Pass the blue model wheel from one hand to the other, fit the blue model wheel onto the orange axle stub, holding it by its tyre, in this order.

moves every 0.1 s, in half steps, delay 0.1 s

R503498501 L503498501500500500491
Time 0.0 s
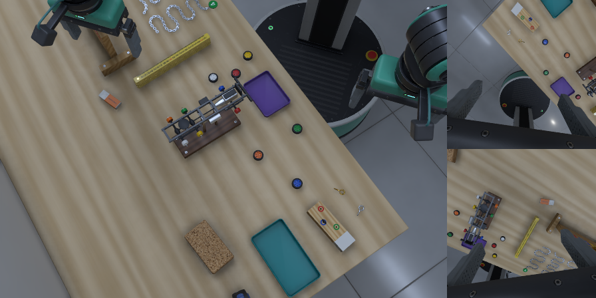C572 R444678361500600500406500533110e428638453 L565678325500600501406500533110e654634352

L498506501
L491518500500500500489
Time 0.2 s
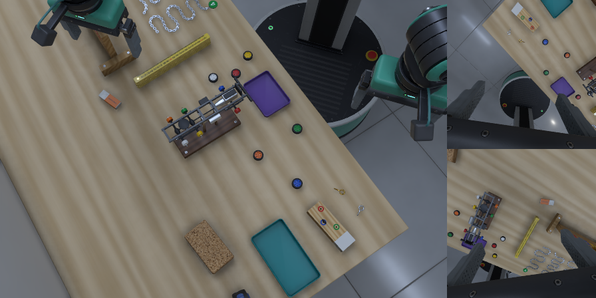C572 R444678361500600500406500533110e428638452 L565678325500600501406500533101e654634352

R502498504 L477538496
L466560492500500500491
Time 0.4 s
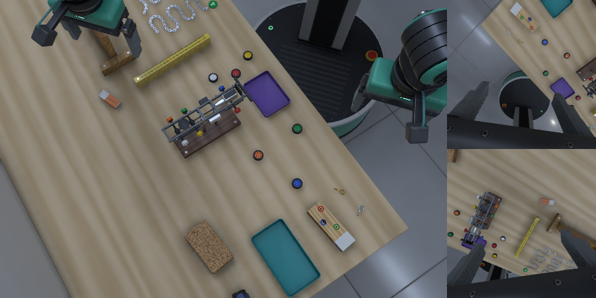C572 R444678361500600500405500533110e428638452 L563681324500600501406500533092e653635351

L457578492
L454584491498500501491e454534479
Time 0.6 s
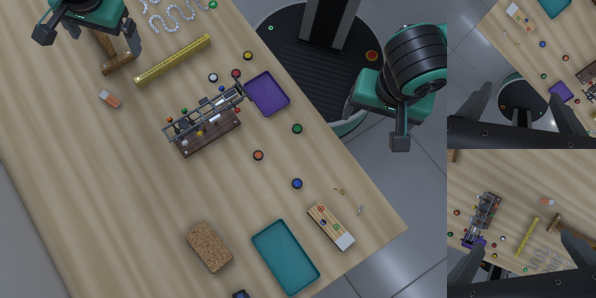C572 R444678361500600500406500533110e428638453 L559688323500600501406500533083e650637350

L454586491e453534480
L456584490498500501490e451538481
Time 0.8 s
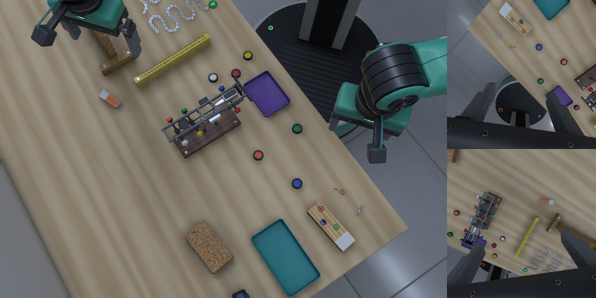C572 R443678361500600500406500533110e428638453 L554697322500600501406500533074e645641347

L458588491e451544481
L459590493498500501491e452546483
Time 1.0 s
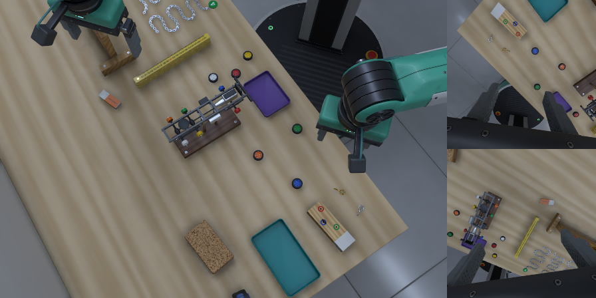C572 R444678361500600500406500533110e428638453 L549707321500600500406500533064e640644346

L464590493e456546486
L468592492500500500491
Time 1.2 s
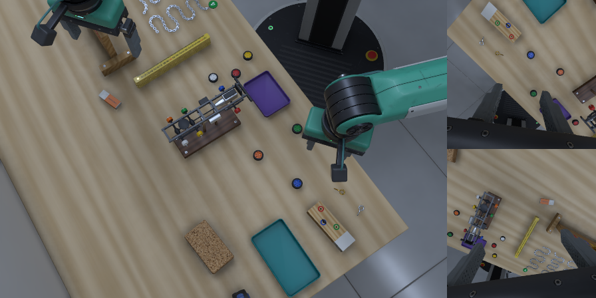C572 R443678361500600500406500533110e428638453 L544717320500600500405500533055e636649344

L474592494
L479596495
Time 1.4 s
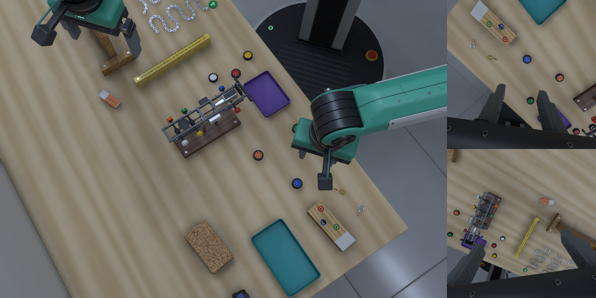C572 R443678361500600500406500533110e428638453 L541727319501600501405501533046e631654343

L487596498
L493596499
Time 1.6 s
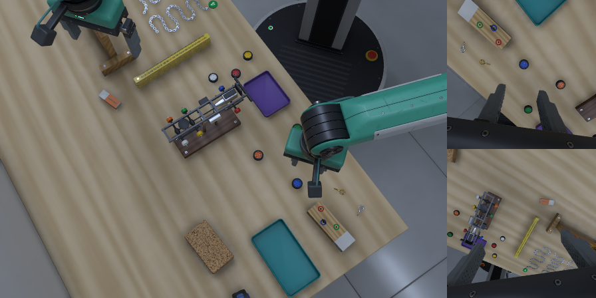C572 R443678361500600500406500533110e428638453 L538737319501600501405501533046e628660342

L497590499e482550496
L500582500e483542498
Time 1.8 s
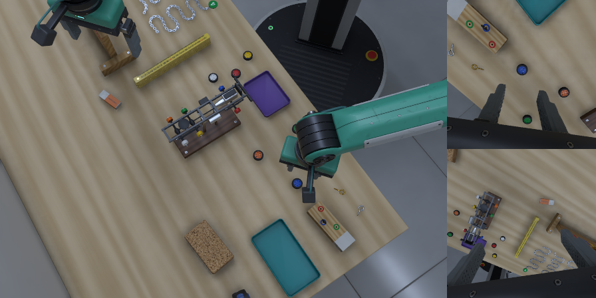C572 R443678361500600500406500533110e428638453 L538747319501600501405500533046e626666341

L503562501
L503540501
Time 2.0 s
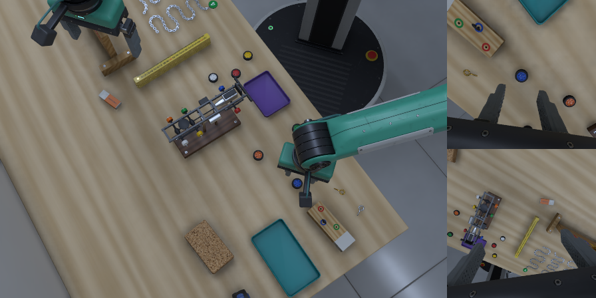C572 R443678361500600500405500533110e428638453 L538756319501600501406500533046e624670341

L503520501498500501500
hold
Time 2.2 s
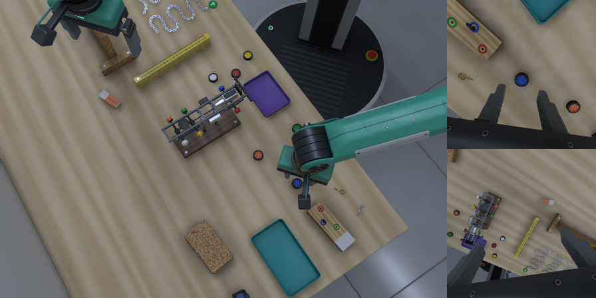C572 R443678361500600500406500533110e428638453 L538760319501600500406500533046e623672340

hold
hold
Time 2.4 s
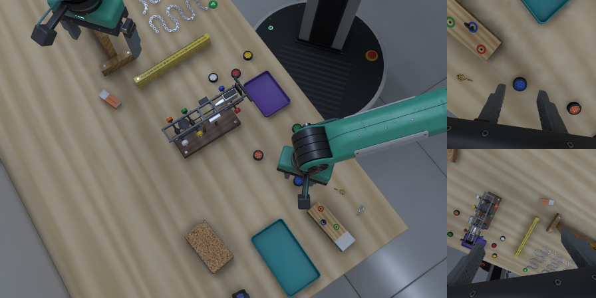C572 R443678361500600500406500533110e428638453 L538760319500600500406500533046e623673340

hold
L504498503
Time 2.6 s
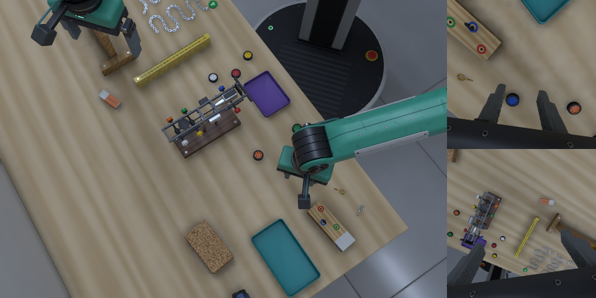C572 R443678361500600500406500533110e428638453 L538760319500600500406500533046e623673340

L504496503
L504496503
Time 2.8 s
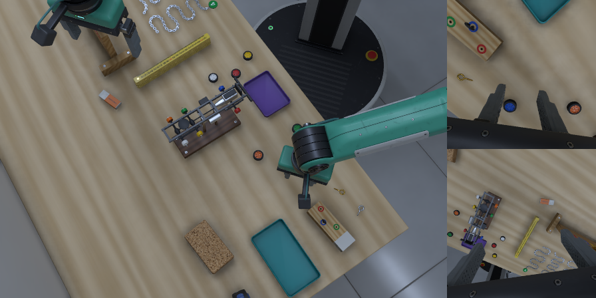C572 R443678361500600500406500533110e428638453 L538760319500600500406500533046e623673340

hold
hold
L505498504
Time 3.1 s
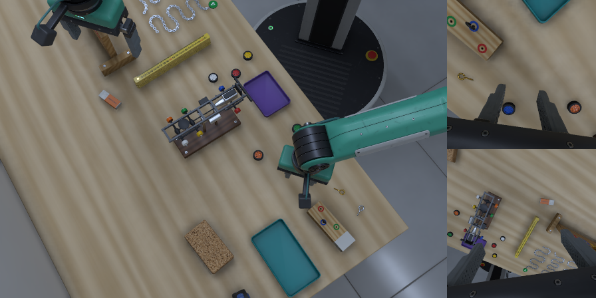C572 R443678361500600500406500533110e428638453 L538760319500600500406500533046e624673340

L514504517
L523510533
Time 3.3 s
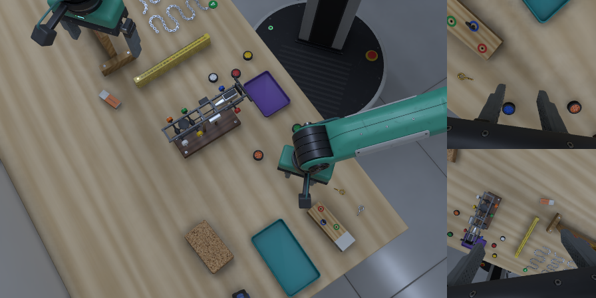C572 R443678361500600500406500533110e428638453 L538760319500600500406500533046e624673340

L533516552
L540520560
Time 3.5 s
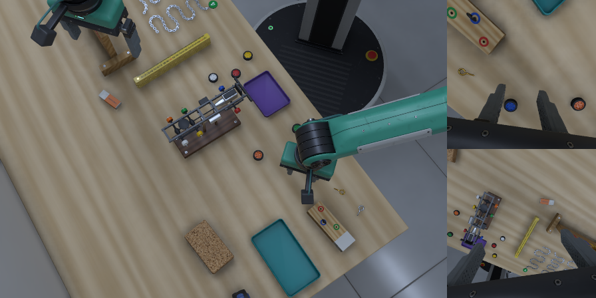C572 R443678361500600500406500533110e428638453 L540761322500600500406500533046e626672340

L533516552
L521510534
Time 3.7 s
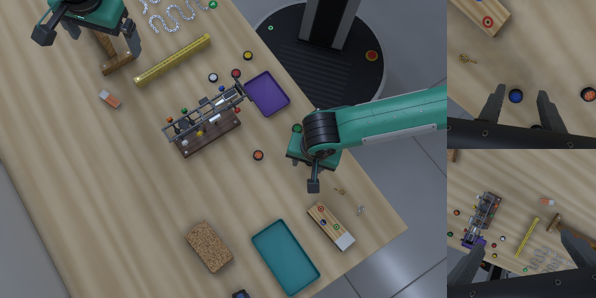C572 R444678361500600500406500533110e428638453 L544763329500600500405500533046e630672340

L511504517
hold
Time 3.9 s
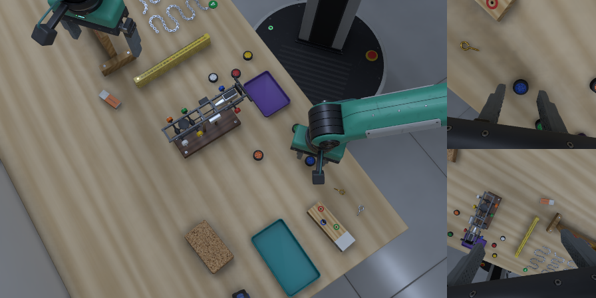C572 R444678361500600500406500533110e428638453 L546764333500600500406500533046e632672340

hold
hold
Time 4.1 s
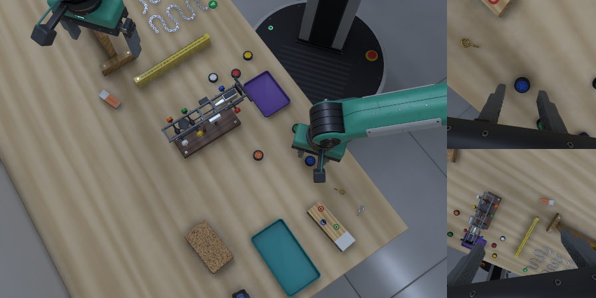C572 R443678361500600500406500533110e428638453 L547765333500600500405500533046e633673340

L501510502500500500494
L501522502
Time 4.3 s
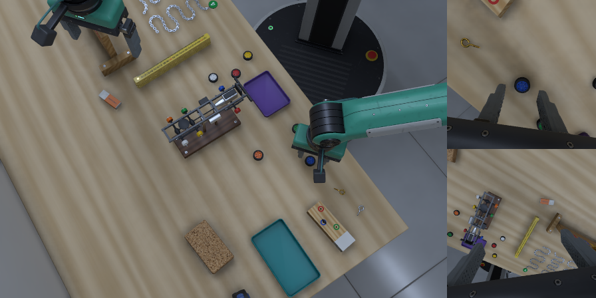C572 R444678361500600500406500533110e428638453 L547765333500600500405500533046e633673340

L501530502
L500528500
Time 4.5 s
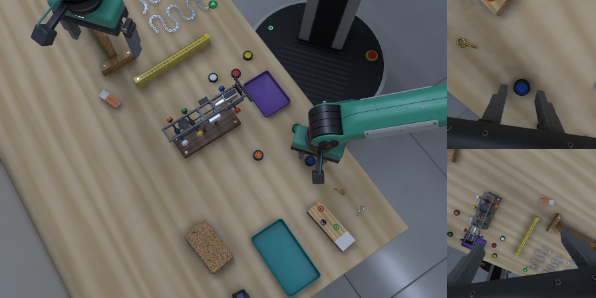C572 R444678361500600500406500533110e428638453 L547768333501600500405500533040e632674340

L503520501
L503510501
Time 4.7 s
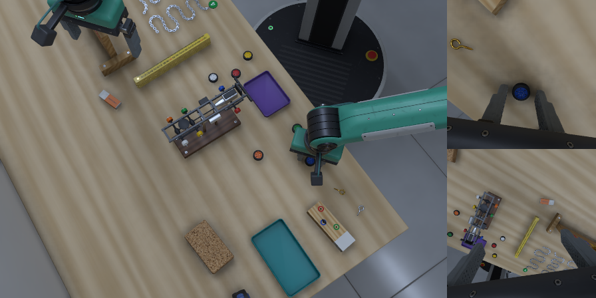C572 R443678361500600500406500533110e428638453 L546771333501600500405500533040e631676340

L503504501
hold
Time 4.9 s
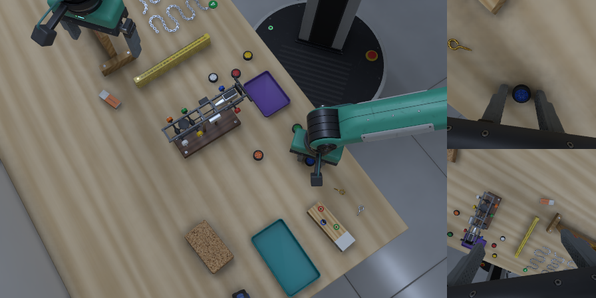C572 R444678361500600500406500533110e428638453 L547772333500600500405500533040e631677340

hold
L503498501500500500479
hold
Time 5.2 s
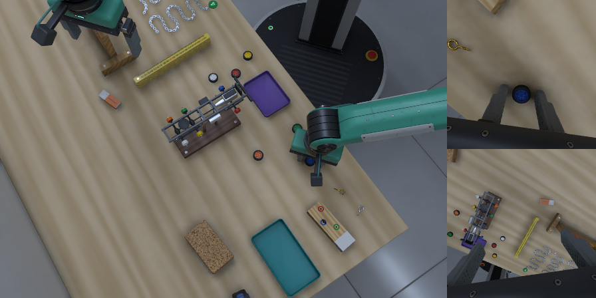C572 R444678361500600500406500533110e428638453 L547772333500600500405500533040e631677340

hold
hold
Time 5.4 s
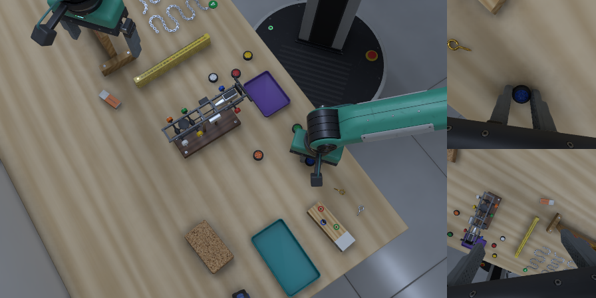C572 R443678361500600500406500533110e428638453 L547772333501600500405500533025e631677340

R505498502500500500493
R516502500496496500500 L501490502e496494500
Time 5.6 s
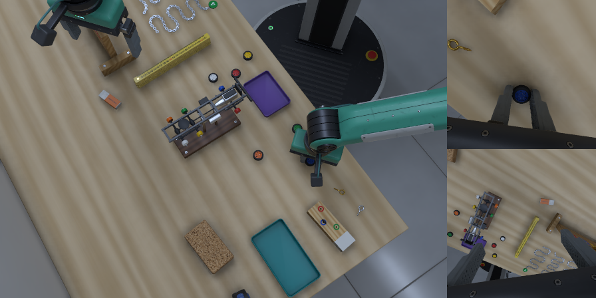C572 R443678361500600500406500533110e428638453 L547772333501600500405500533025e631677340

R531508499492492498488 L503478501e500488500
R555516497484486495500 L503460501501502502500e507476501
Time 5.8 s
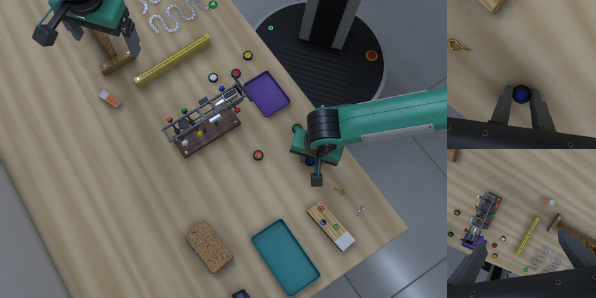C572 R445679361500600499405500532103e428639453 L547771333501600500405500533025e631676340

R577524494477482492492 L504446498502504504500e512476500
R588528495475478491500 L503438496505510504500
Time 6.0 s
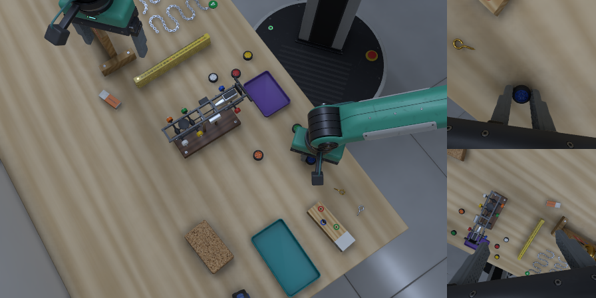C572 R450680360502600494404503527095e427640454 L547768333500600500406500533025e632674340

R592532493472476490492 L504440498510514506500
R593534490472476490500 L504442498513518507500
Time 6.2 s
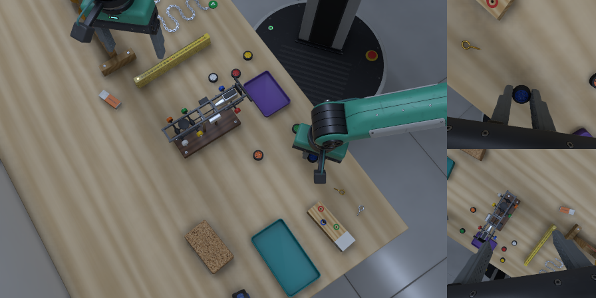C572 R459684360506599485402508519087e425642456 L547761332499600502407498536025e634671340

R593534490474476489493e493522499 L505440497513518507500
R594534489472474490500e495518496 L504442498513518507500
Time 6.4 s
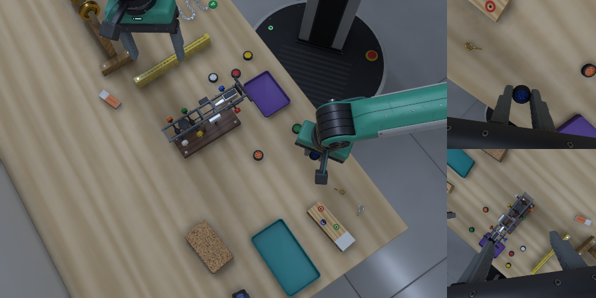C572 R468688359511596476401513509079e424645457 L547755332496600506409494542025e637670340

R594534489472474490492 L504442498513518507500
R593534487472476490500 L502440499511518508500
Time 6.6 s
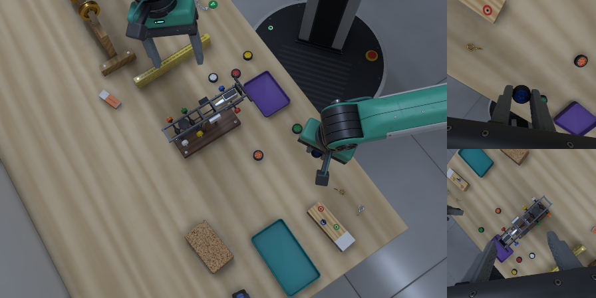C572 R478691357516593468401517498072e423647457 L547749332494599511412490547025e639668340

R593536485472476490493 L500442500511518508500
R593536485472476490500e502522474 L498442501511518508500
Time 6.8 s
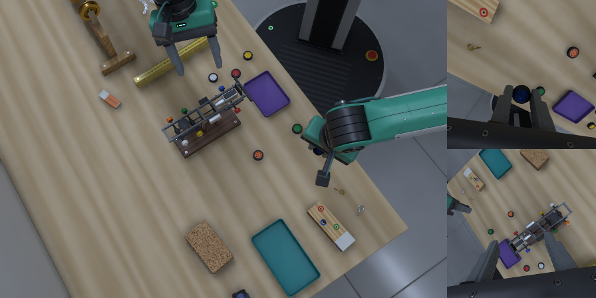C572 R487695356522589461403519488065e423649455 L547743331493598516416485553025e641667341

R593538485472476490492e505522468 L498442501513518507500
R594538484472476490500e505524463 L496442502512520505500
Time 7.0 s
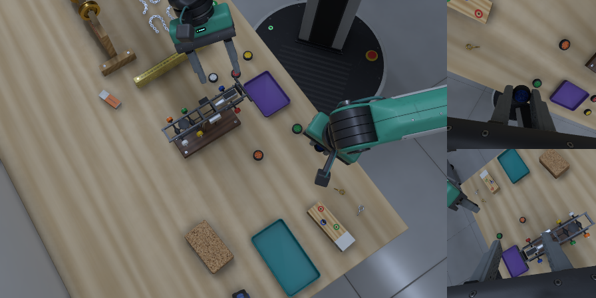C572 R497699354529584454405520477058e423651453 L547737331491597520420481557025e642666341

R593538483471474489500 L491442505512520505500
R592538481472474490500 L484444509511518508500
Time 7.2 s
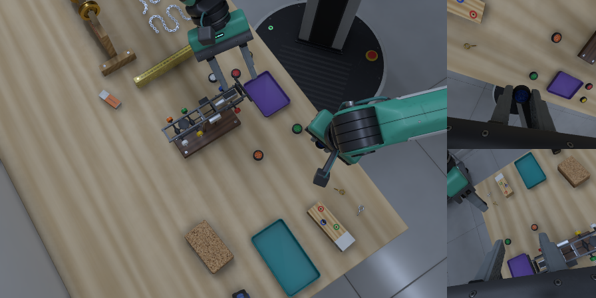C572 R507704352536578449408521467050e424654449 L546731331491596526425476562025e641665341

R589540478472476490500 L479450512511516508500e477494499
R580540474475478491500 L473464517510516506500e468494500
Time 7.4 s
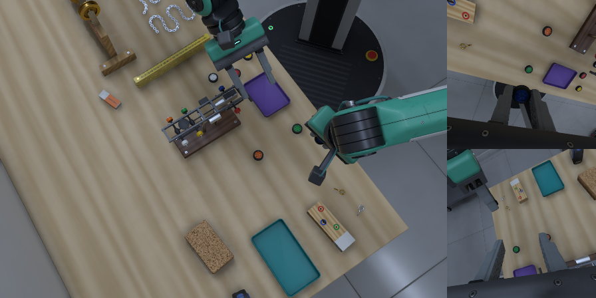C572 R516708350544571445412520456050e425657444 L544725332490595530430472566025e640664341

R565538473477480492500 L469478519510514506500
R542530477483486494500 L474490519506510503500
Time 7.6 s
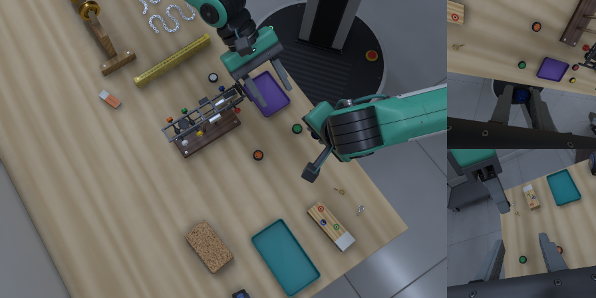C572 R525712348550565443417519448050e426661438 L542721333490593534435468569025e637663341

R523520483489492497500 L484494513504506503500
R510510492 L493496508
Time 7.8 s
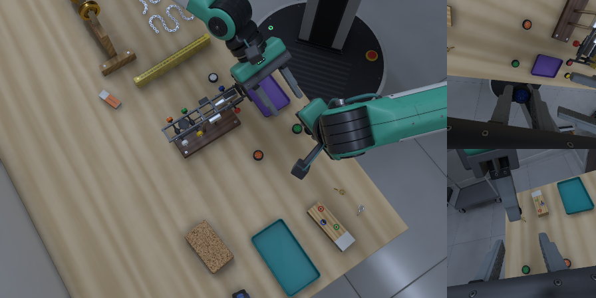C572 R530716345555560442420517442050e428666435 L539720335490592538438465570025e634664341

hold
hold
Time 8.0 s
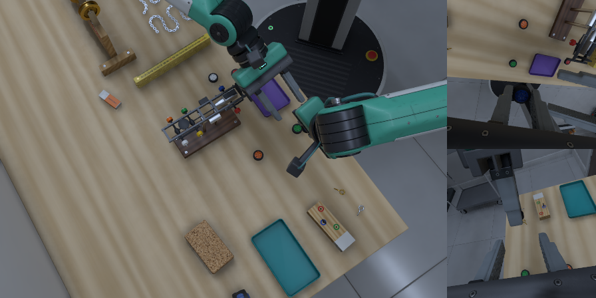C572 R530717344556558442421516440050e428667433 L537719336490592538439464571025e633664341

hold
hold
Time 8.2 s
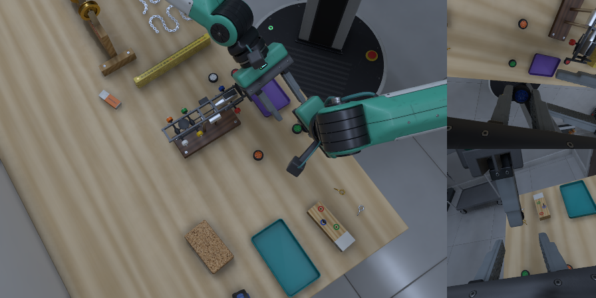C572 R531717344556558442421516440050e428667433 L537720336490592538439464571025e633664341

hold
R503498501 L501498502
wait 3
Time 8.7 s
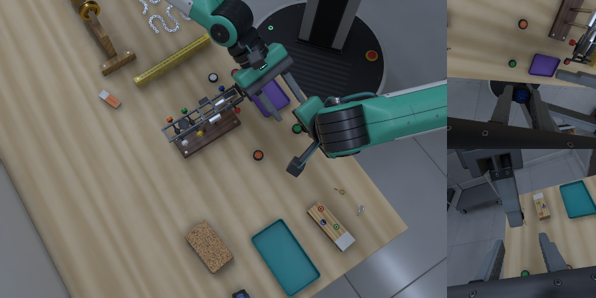C572 R531717344556558442421516441050e428667433 L537720336490592538439464571025e633664341

R512494493500500500496
R522492481
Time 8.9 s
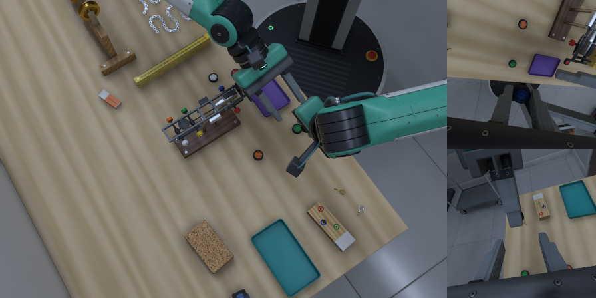C572 R531717343556559441421516441050e428667433 L537720336490592538439464571025e633664341

R532496471e527496458
R538502465e529496454
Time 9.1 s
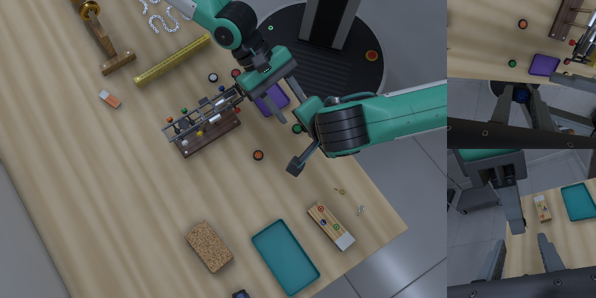C572 R533716341556559442421516440046e430667431 L537719336490592538439464571025e633664341

R534506467
R525508475498500501491
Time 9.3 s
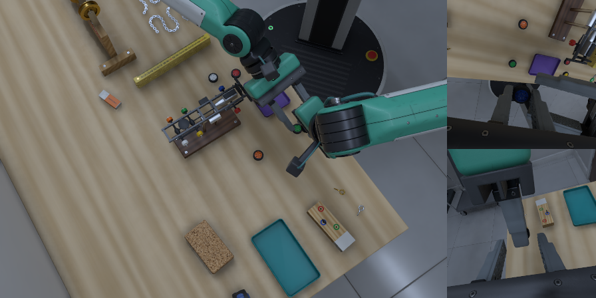C572 R537717337556559442421516440046e433666426 L537720336490592538439464571025e633664341

R516506484
R510502492
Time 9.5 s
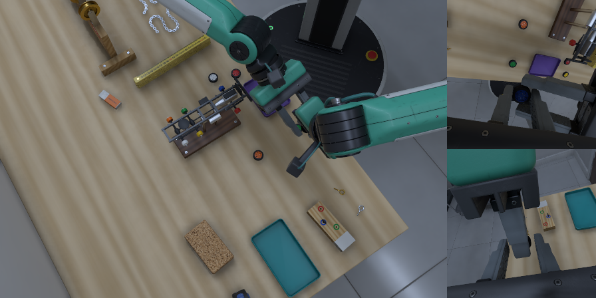C572 R539718334556559442421516440037e435667422 L537720336490592538439464571025e633664341

hold
R503500501
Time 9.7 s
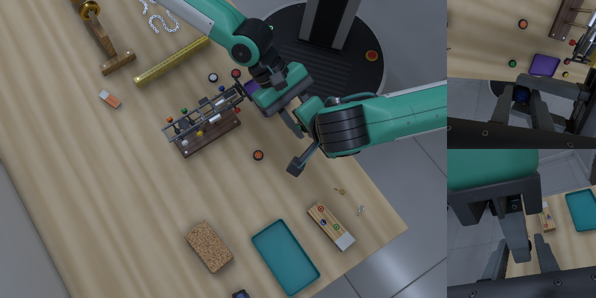C572 R540718333556558441421516440037e436667421 L537720336490592538439464571025e633664341

R501500502500500500480
hold
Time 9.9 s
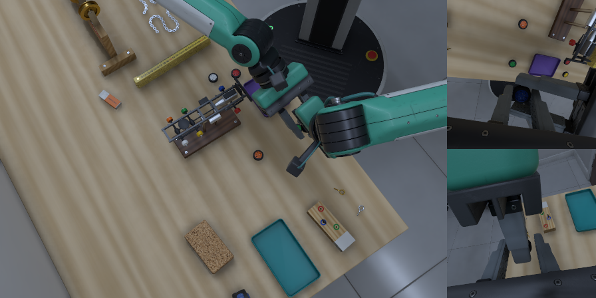C572 R540718333556558441421516440027e436668421 L537719336490592538439464571025e633664341

hold
R502498504
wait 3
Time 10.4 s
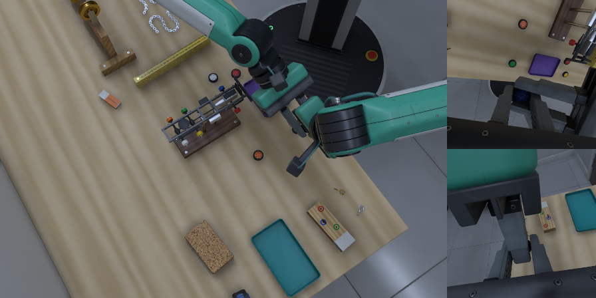C572 R540718333556558441421516440025e436668421 L537720336490592538439464571025e633664341

hold
hold
R502498504
hold
hold
L501498502500500500515
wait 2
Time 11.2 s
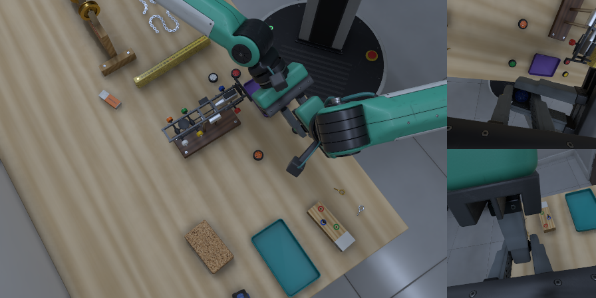C572 R540718333556558441421516440025e436668421 L537719336490592538439464571026e633664341

hold
L502494499
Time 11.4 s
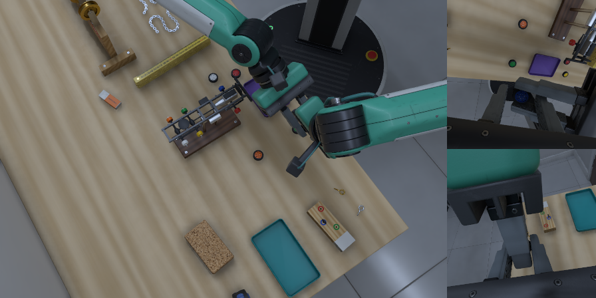C572 R540718333556558441421516440025e436668421 L537719336490592538439464570040e633664341

L503482496
R497498504501504497500 L509464488
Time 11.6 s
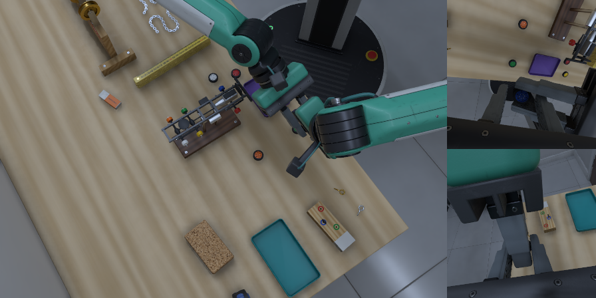C572 R540718333556558441421516440025e436668421 L537719335490592538439464570040e633664341

R489500506503510494500 L519446480
R477502508506518490500 L537446480e521472505
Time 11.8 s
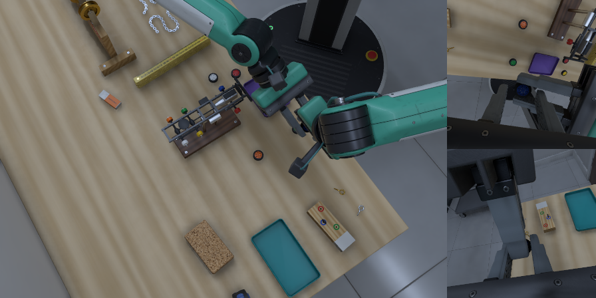C572 R540718333556558441420517442025e436668421 L538715334490592538439464570040e633663341

R466502512510526485500 L562456484
R461504512511532483500 L578474489
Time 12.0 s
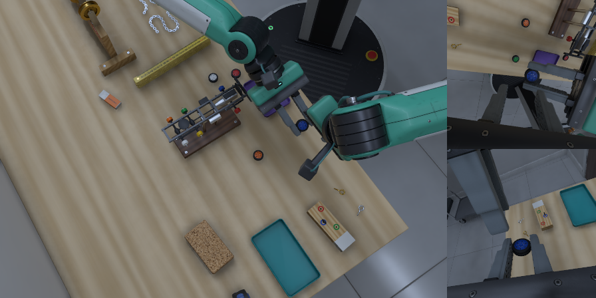C572 R536719334554557438417522449025e434671423 L543709331490592538439464571040e636660341

R461504512513532482500 L584490495
R458504512513532482500 L577496499
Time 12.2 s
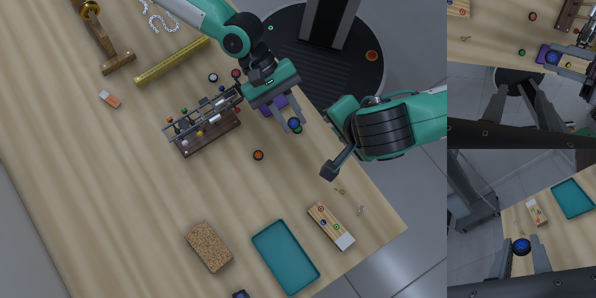C572 R532719335550557434413530460025e432675427 L551707330490592538439464570040e643659342

R458504512513532482500 L564498499
R457504513512534484500 L548498501e536498507
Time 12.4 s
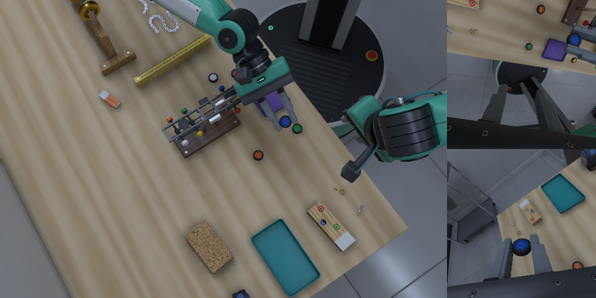C572 R528720337546557432412538472025e429678430 L559707330489592538439464570040e650659343

R458504514512534484500 L530498501
R458504514513532482500 L517498502
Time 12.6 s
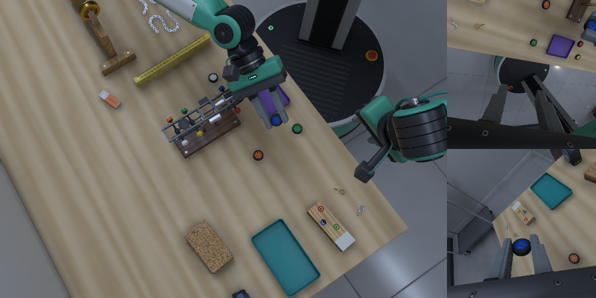C572 R523720338541557429412544485025e428681434 L564707329489592538439464571040e655659344

R457506513513532482500
R458504514513534482500
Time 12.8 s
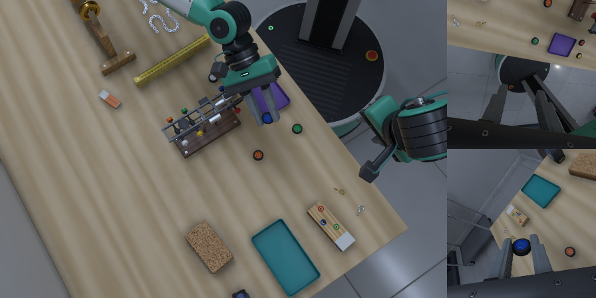C572 R518721339536558427414551498025e426684437 L565707329490592538439464571040e657659344

R459504513511534483500
R459504513511532483500 L501498502
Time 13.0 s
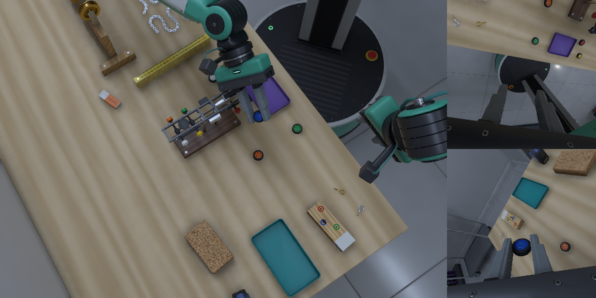C572 R514722340531559426418556511025e425686440 L565707329490592538439464571040e657659344

R458506514512532484500e491504521
R458504514513532482500
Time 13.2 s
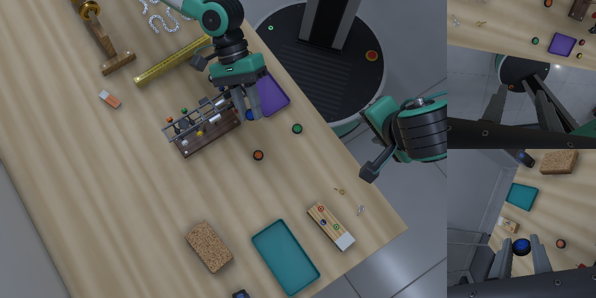C572 R509722341526560425424561522025e424687442 L565707329490592538439464570040e657659344

R458504514513534482500
R459506516513534482500
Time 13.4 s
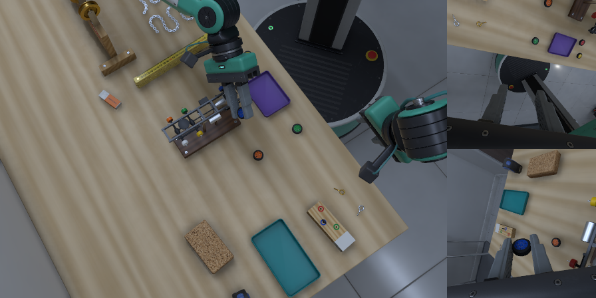C572 R504723343521562425432564534025e423687445 L565707329490592538439464571040e657659344

R460504515512532484500
R460504515512532484500
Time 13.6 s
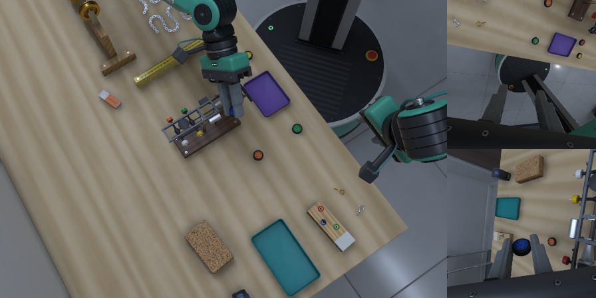C572 R500724344516565425441567545025e422688447 L565707329490592538439464571040e657659344

R460506515513532482500
R460506515513532482500
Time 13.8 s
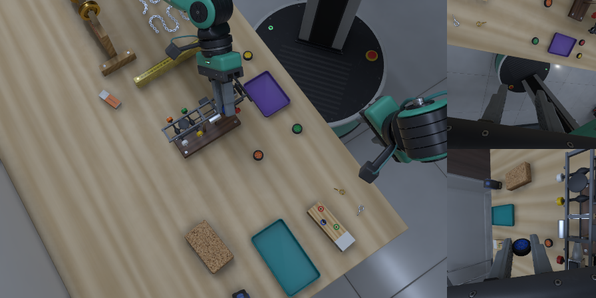C572 R496724346512567427451568554025e421689449 L565707329490592538439464571040e657659344

R458504514512532484500
R459504516514534483500
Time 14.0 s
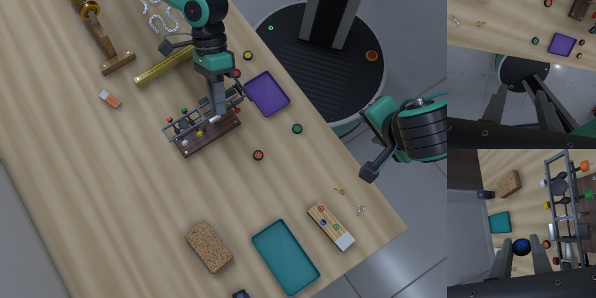C572 R491725347508570429462568563025e421689451 L565707329490592538439464571040e657659344

R460504515513534482500
R460504515513532482500e494492515
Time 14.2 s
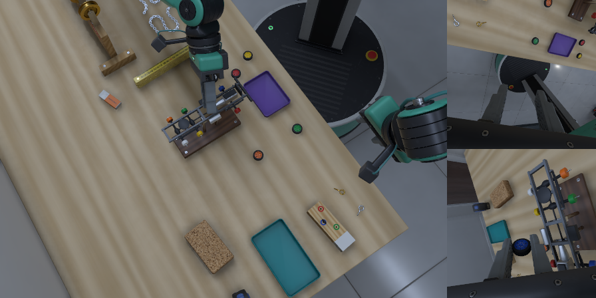C572 R487726349504573432475567570025e420689453 L565707329490592538439464571040e657659344

R460504515511532483500
R460504515512532484500
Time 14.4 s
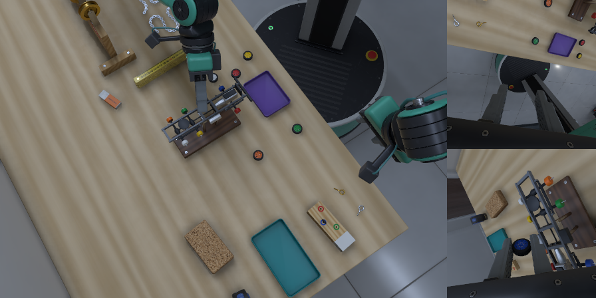C572 R482726350501576435488565575025e420689455 L565707329490592538439464571040e657659344

R461506517514534483500
R461504517513534482500
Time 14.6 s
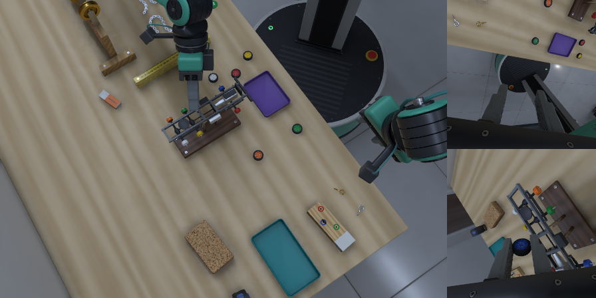C572 R478727352498579438502562579025e419688457 L565707329490592538439464571040e657659344

R463506516511532483500
R462508514511532483500
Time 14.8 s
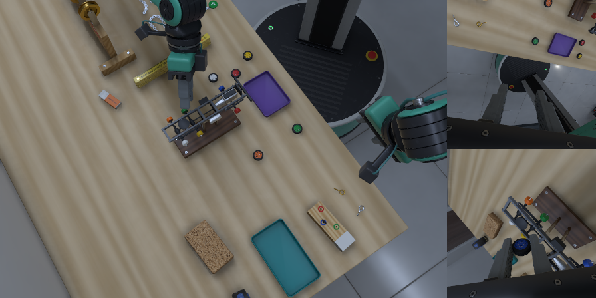C572 R474728353496582442516558580025e419688458 L565707329490592538439464571040e657659344

R462508514513532482500
R462510514514532483500
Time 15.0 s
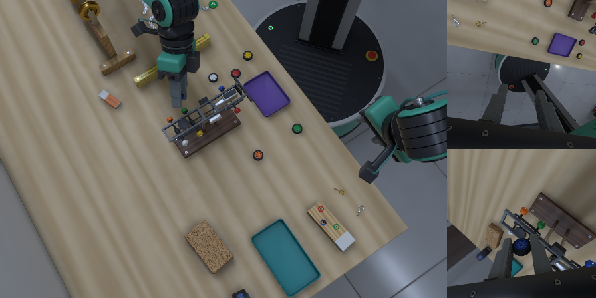C572 R470729355495584446529553580025e418688460 L565707329490592538439464571040e657659344

R464512513514532483500
R467516514511534483500
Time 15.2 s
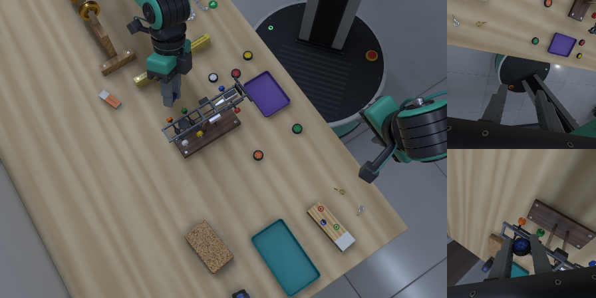C572 R465730356495587451542546578025e418688461 L565707329490592538439464571040e657659344

R470522512511532483500
R474528507514532483500
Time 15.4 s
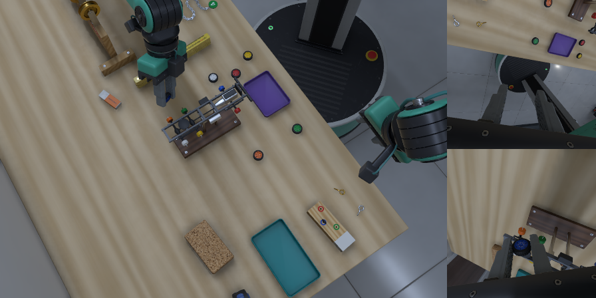C572 R462732357495589455554540574025e418688462 L565707329490592538439464571040e657659344

R486534503514532483500
R497538499511532483500
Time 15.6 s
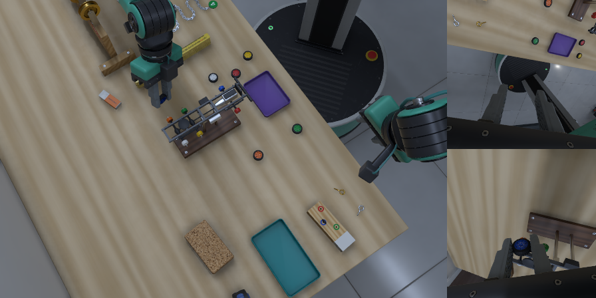C572 R459736358496592461565532569025e418689462 L565707330490592538439464571040e657659344

R504536495511532483500
R507530496510526485500e507508476
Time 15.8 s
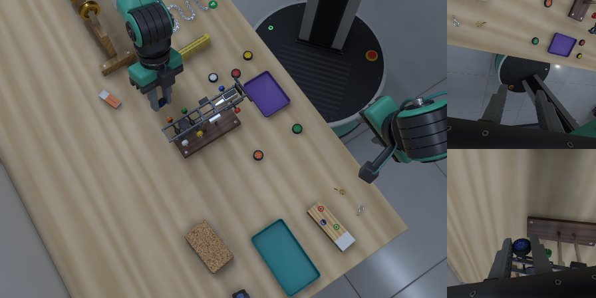C572 R459740357498594465574525562025e418691461 L565707329490592538439464571040e657659344

R506520499507518492500
R504510500503510496500
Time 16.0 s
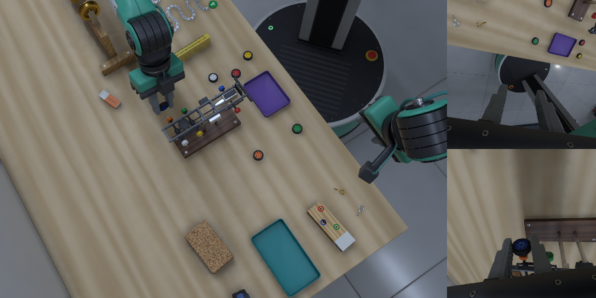C572 R459743357499595469581519556025e419692459 L565707329490592538439464571040e657659344

hold
R503498501
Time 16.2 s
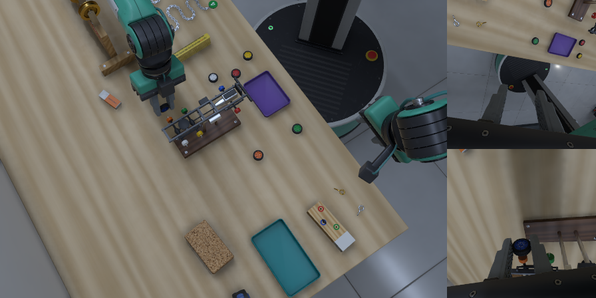C572 R460745356499595470583518553025e419692458 L565707329490592538439464571040e657659344

R503498501500500500500
hold
hold
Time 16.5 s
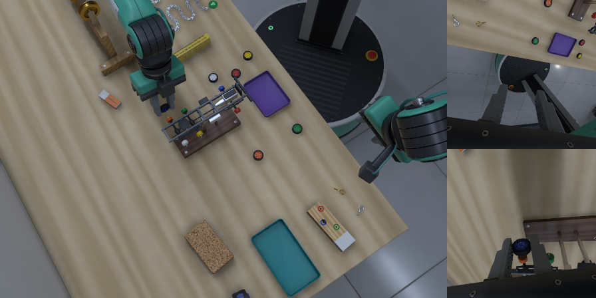C572 R460745356499595470583518553025e419692458 L565707329490592538439464571040e657659344

R503500496
R503504489
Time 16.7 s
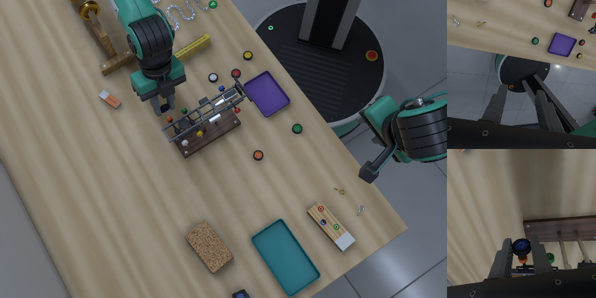C572 R460745356499595470583517553025e419692458 L565707329490592538439464571040e657659344

R504504486
R505502488
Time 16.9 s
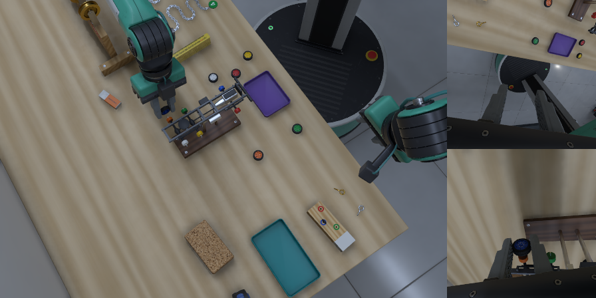C572 R460745355500595470583517554025e420693456 L565707329490592538439464571040e657659344

R505500493499498498500
hold
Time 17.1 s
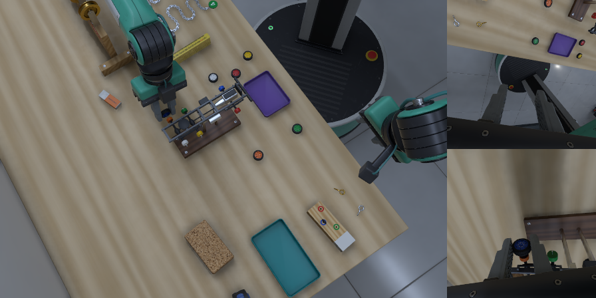C572 R461746353500595470583517554025e420693455 L565707329490592538439464570040e657659344

R503498501
hold
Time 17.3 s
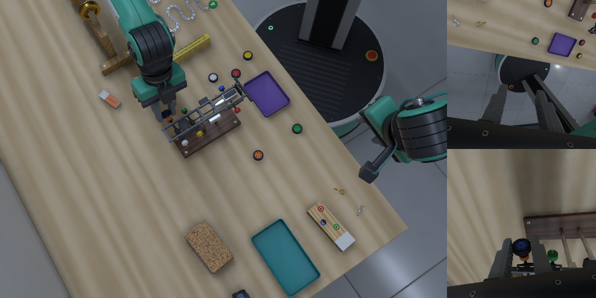C572 R461746353501595469582517554025e420693455 L565707329490592538439464571040e657659344

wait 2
R502498499
hold
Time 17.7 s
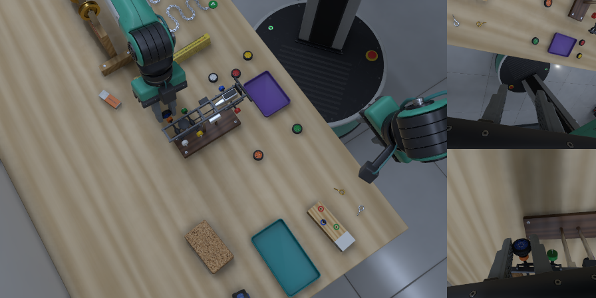C572 R461746353501595469582517554025e420693455 L565707329490592538439464571040e657659344

R504498498
R504498498
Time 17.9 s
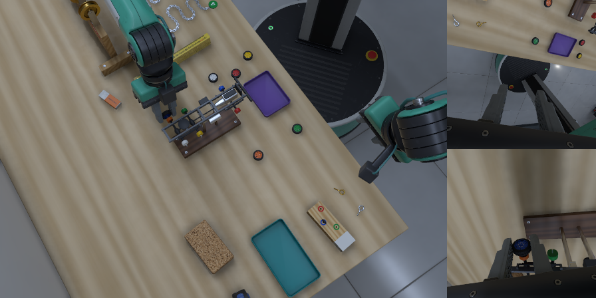C572 R461746353501595469582517554025e420693454 L565707329490592538439464571040e657659344

R505498497
hold
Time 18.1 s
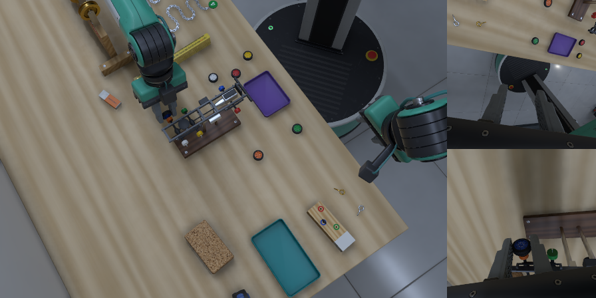C572 R461746353501595469582517554025e421693454 L565707330490592538439464571040e657659344

R504498498
hold
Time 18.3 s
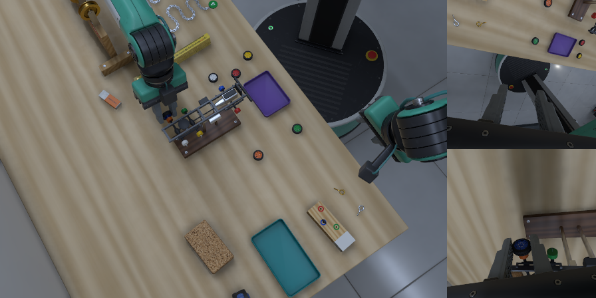C572 R461746352501595470582517554025e421693454 L565707329490592538439464571040e657659344

hold
R504498495
R507498492
R509498488498500501500
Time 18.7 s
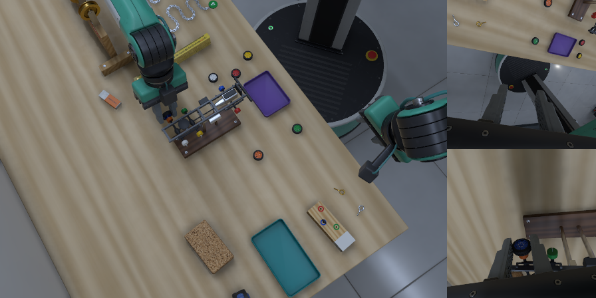C572 R461746352501595470582517554025e421693453 L565707330490592538439464571040e657659344

R509498488
R508498489
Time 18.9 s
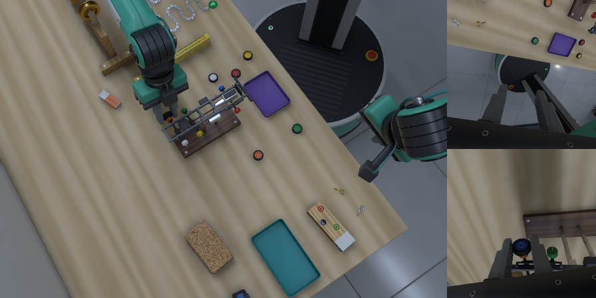C572 R462746352500595470582517554025e421694453 L564707330490592538439464571040e657659344

hold
R504498498
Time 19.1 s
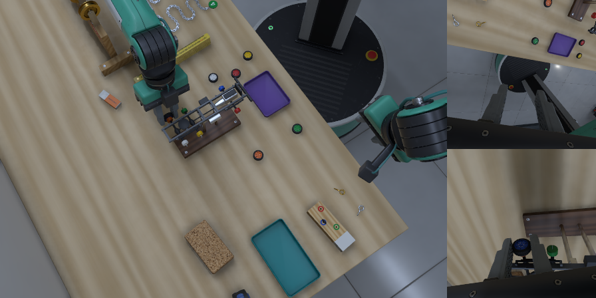C572 R462746351500595470582517554025e421694452 L565707330490592538439464571040e657659344

R501498502
R499498503
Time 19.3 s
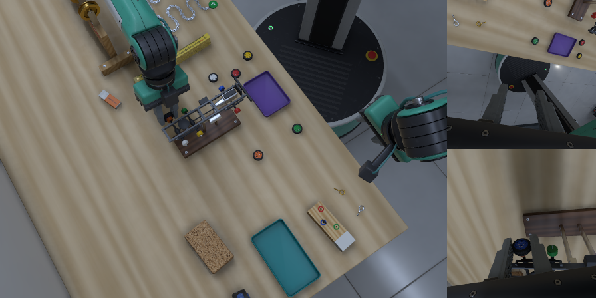C572 R462746351500595470582517554025e421694452 L565707330490592538439464571040e657659344

hold
hold
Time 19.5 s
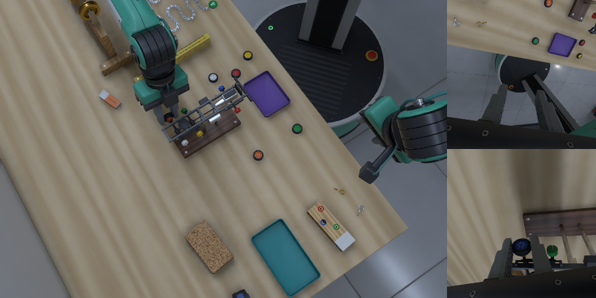C572 R462746351500595469582517554025e421694453 L565707329490592538439464570040e657659344

R501498502
L501498502
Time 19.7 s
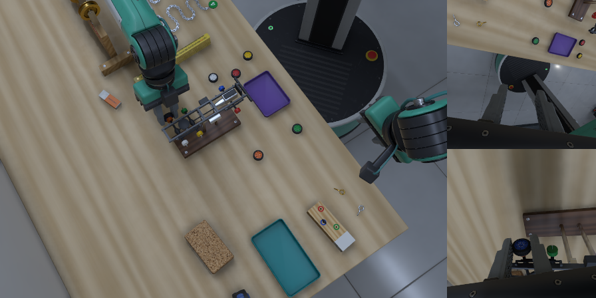C572 R462746351500595469582517554025e421694453 L565707329490592538439464570040e657659344

hold
R499498503500500500510
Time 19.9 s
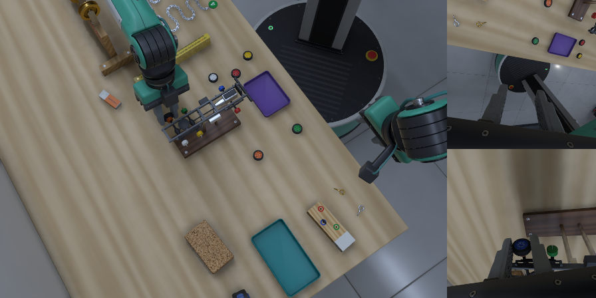C572 R462746351500595469582517554025e421694453 L565707329490592538439464571040e657659344

R499498503500500500506
hold
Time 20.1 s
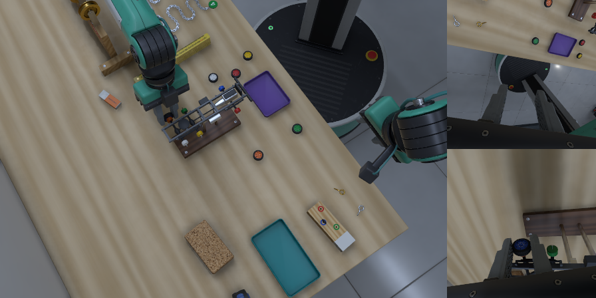C572 R462746351500595469582517554034e421694453 L565707329490592538439464571040e657659344

hold
R502498504
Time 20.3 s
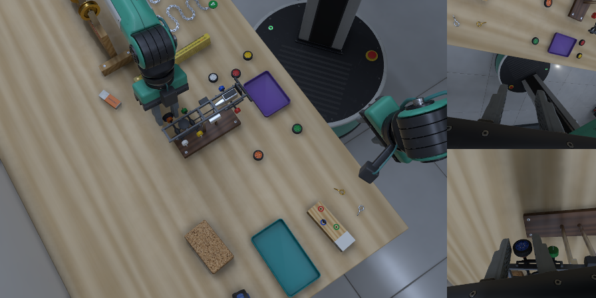C572 R462746351500595469582517554031e421694453 L565707329490592538439464571040e657659344

R499498510
R492494518
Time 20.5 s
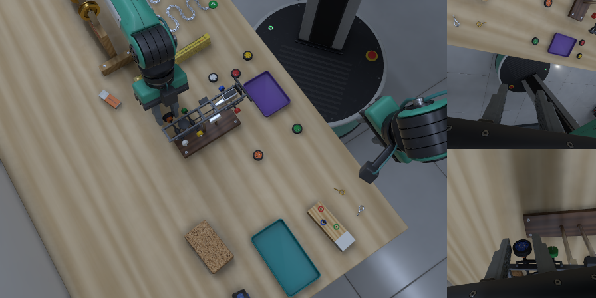C572 R462746352500595469582517554031e421694453 L565707329490592538439464571040e657659344

R481482531
R475466541500500500509
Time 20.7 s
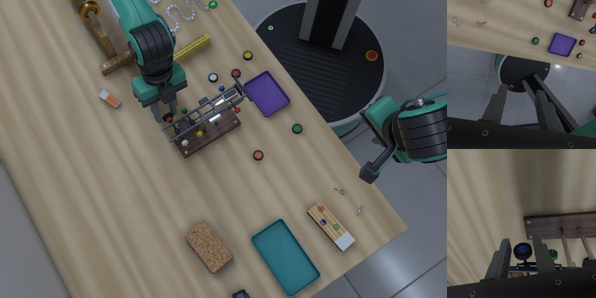C572 R460745354500595469582517554031e420693455 L565707329490592538439464570040e657659344

R477442540
R482422533500500500528
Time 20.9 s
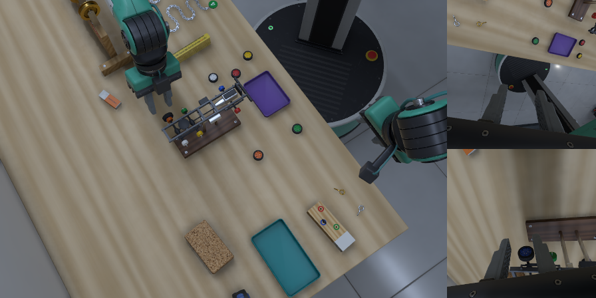C572 R457741358500595469582517554040e419692460 L565707329490592538439464570040e657659344

R487420526
R490430519
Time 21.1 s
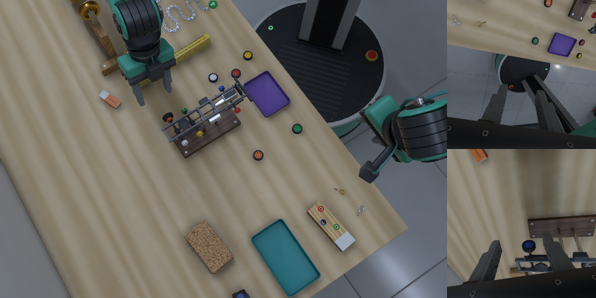C572 R455733361500595469582517554060e418689463 L565707329490592538439464570040e657659344

R494450515
R496468509
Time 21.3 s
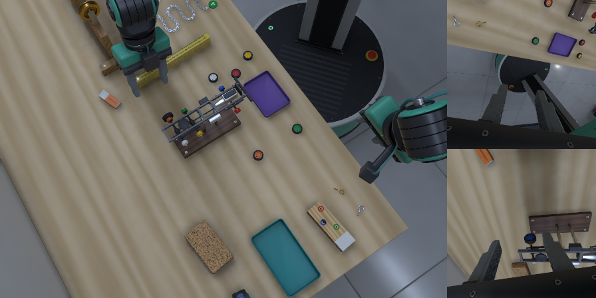C572 R454726363500595469582517554060e417686465 L565707329490592538439464570040e657659344

R498486505
hold
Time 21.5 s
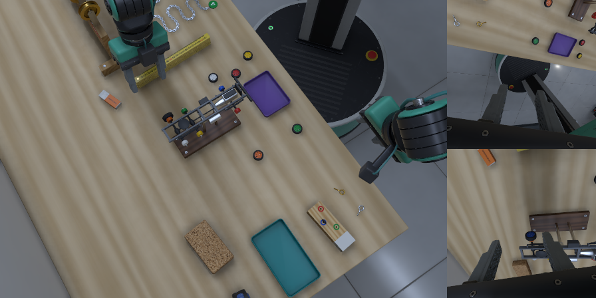C572 R454724364500595469582517554060e417685466 L565707329490592538439464571040e657659344

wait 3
R503496501
hold
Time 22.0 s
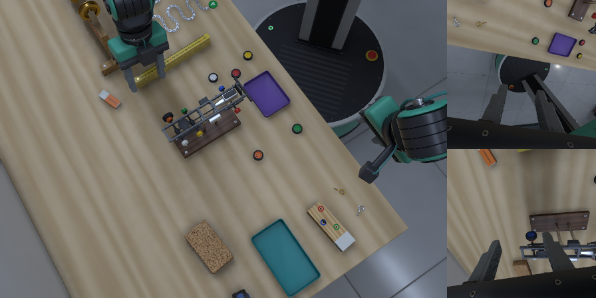C572 R453724364500595469582517554060e417685466 L565707329490592538439464571040e657659344

hold
R503498501
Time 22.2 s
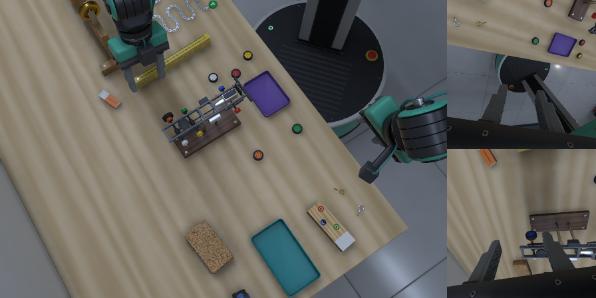C572 R454723364500595469582517554060e417685466 L565707329490592538439464571040e657659344

hold
hold
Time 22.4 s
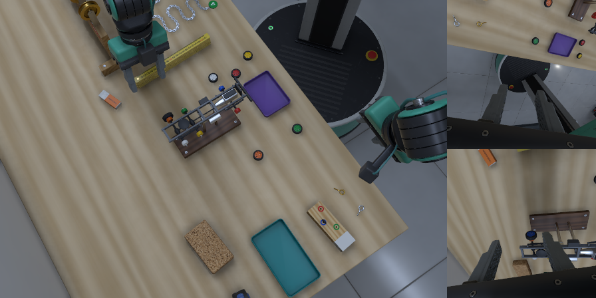C572 R454723364500595469582517554060e417685466 L565707329490592538439464571040e657659344

hold
hold
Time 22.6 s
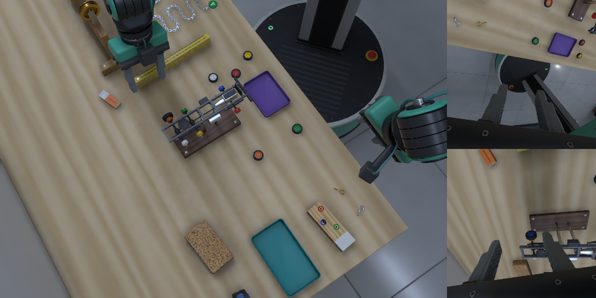C572 R454723364500595469582517554060e417685466 L565707329490592538439464571040e657659344

hold
hold
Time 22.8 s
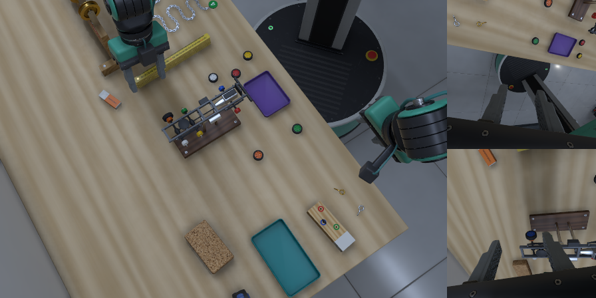C572 R454723364500595469582517554060e417685466 L565707329490592538439464571040e657659344

done
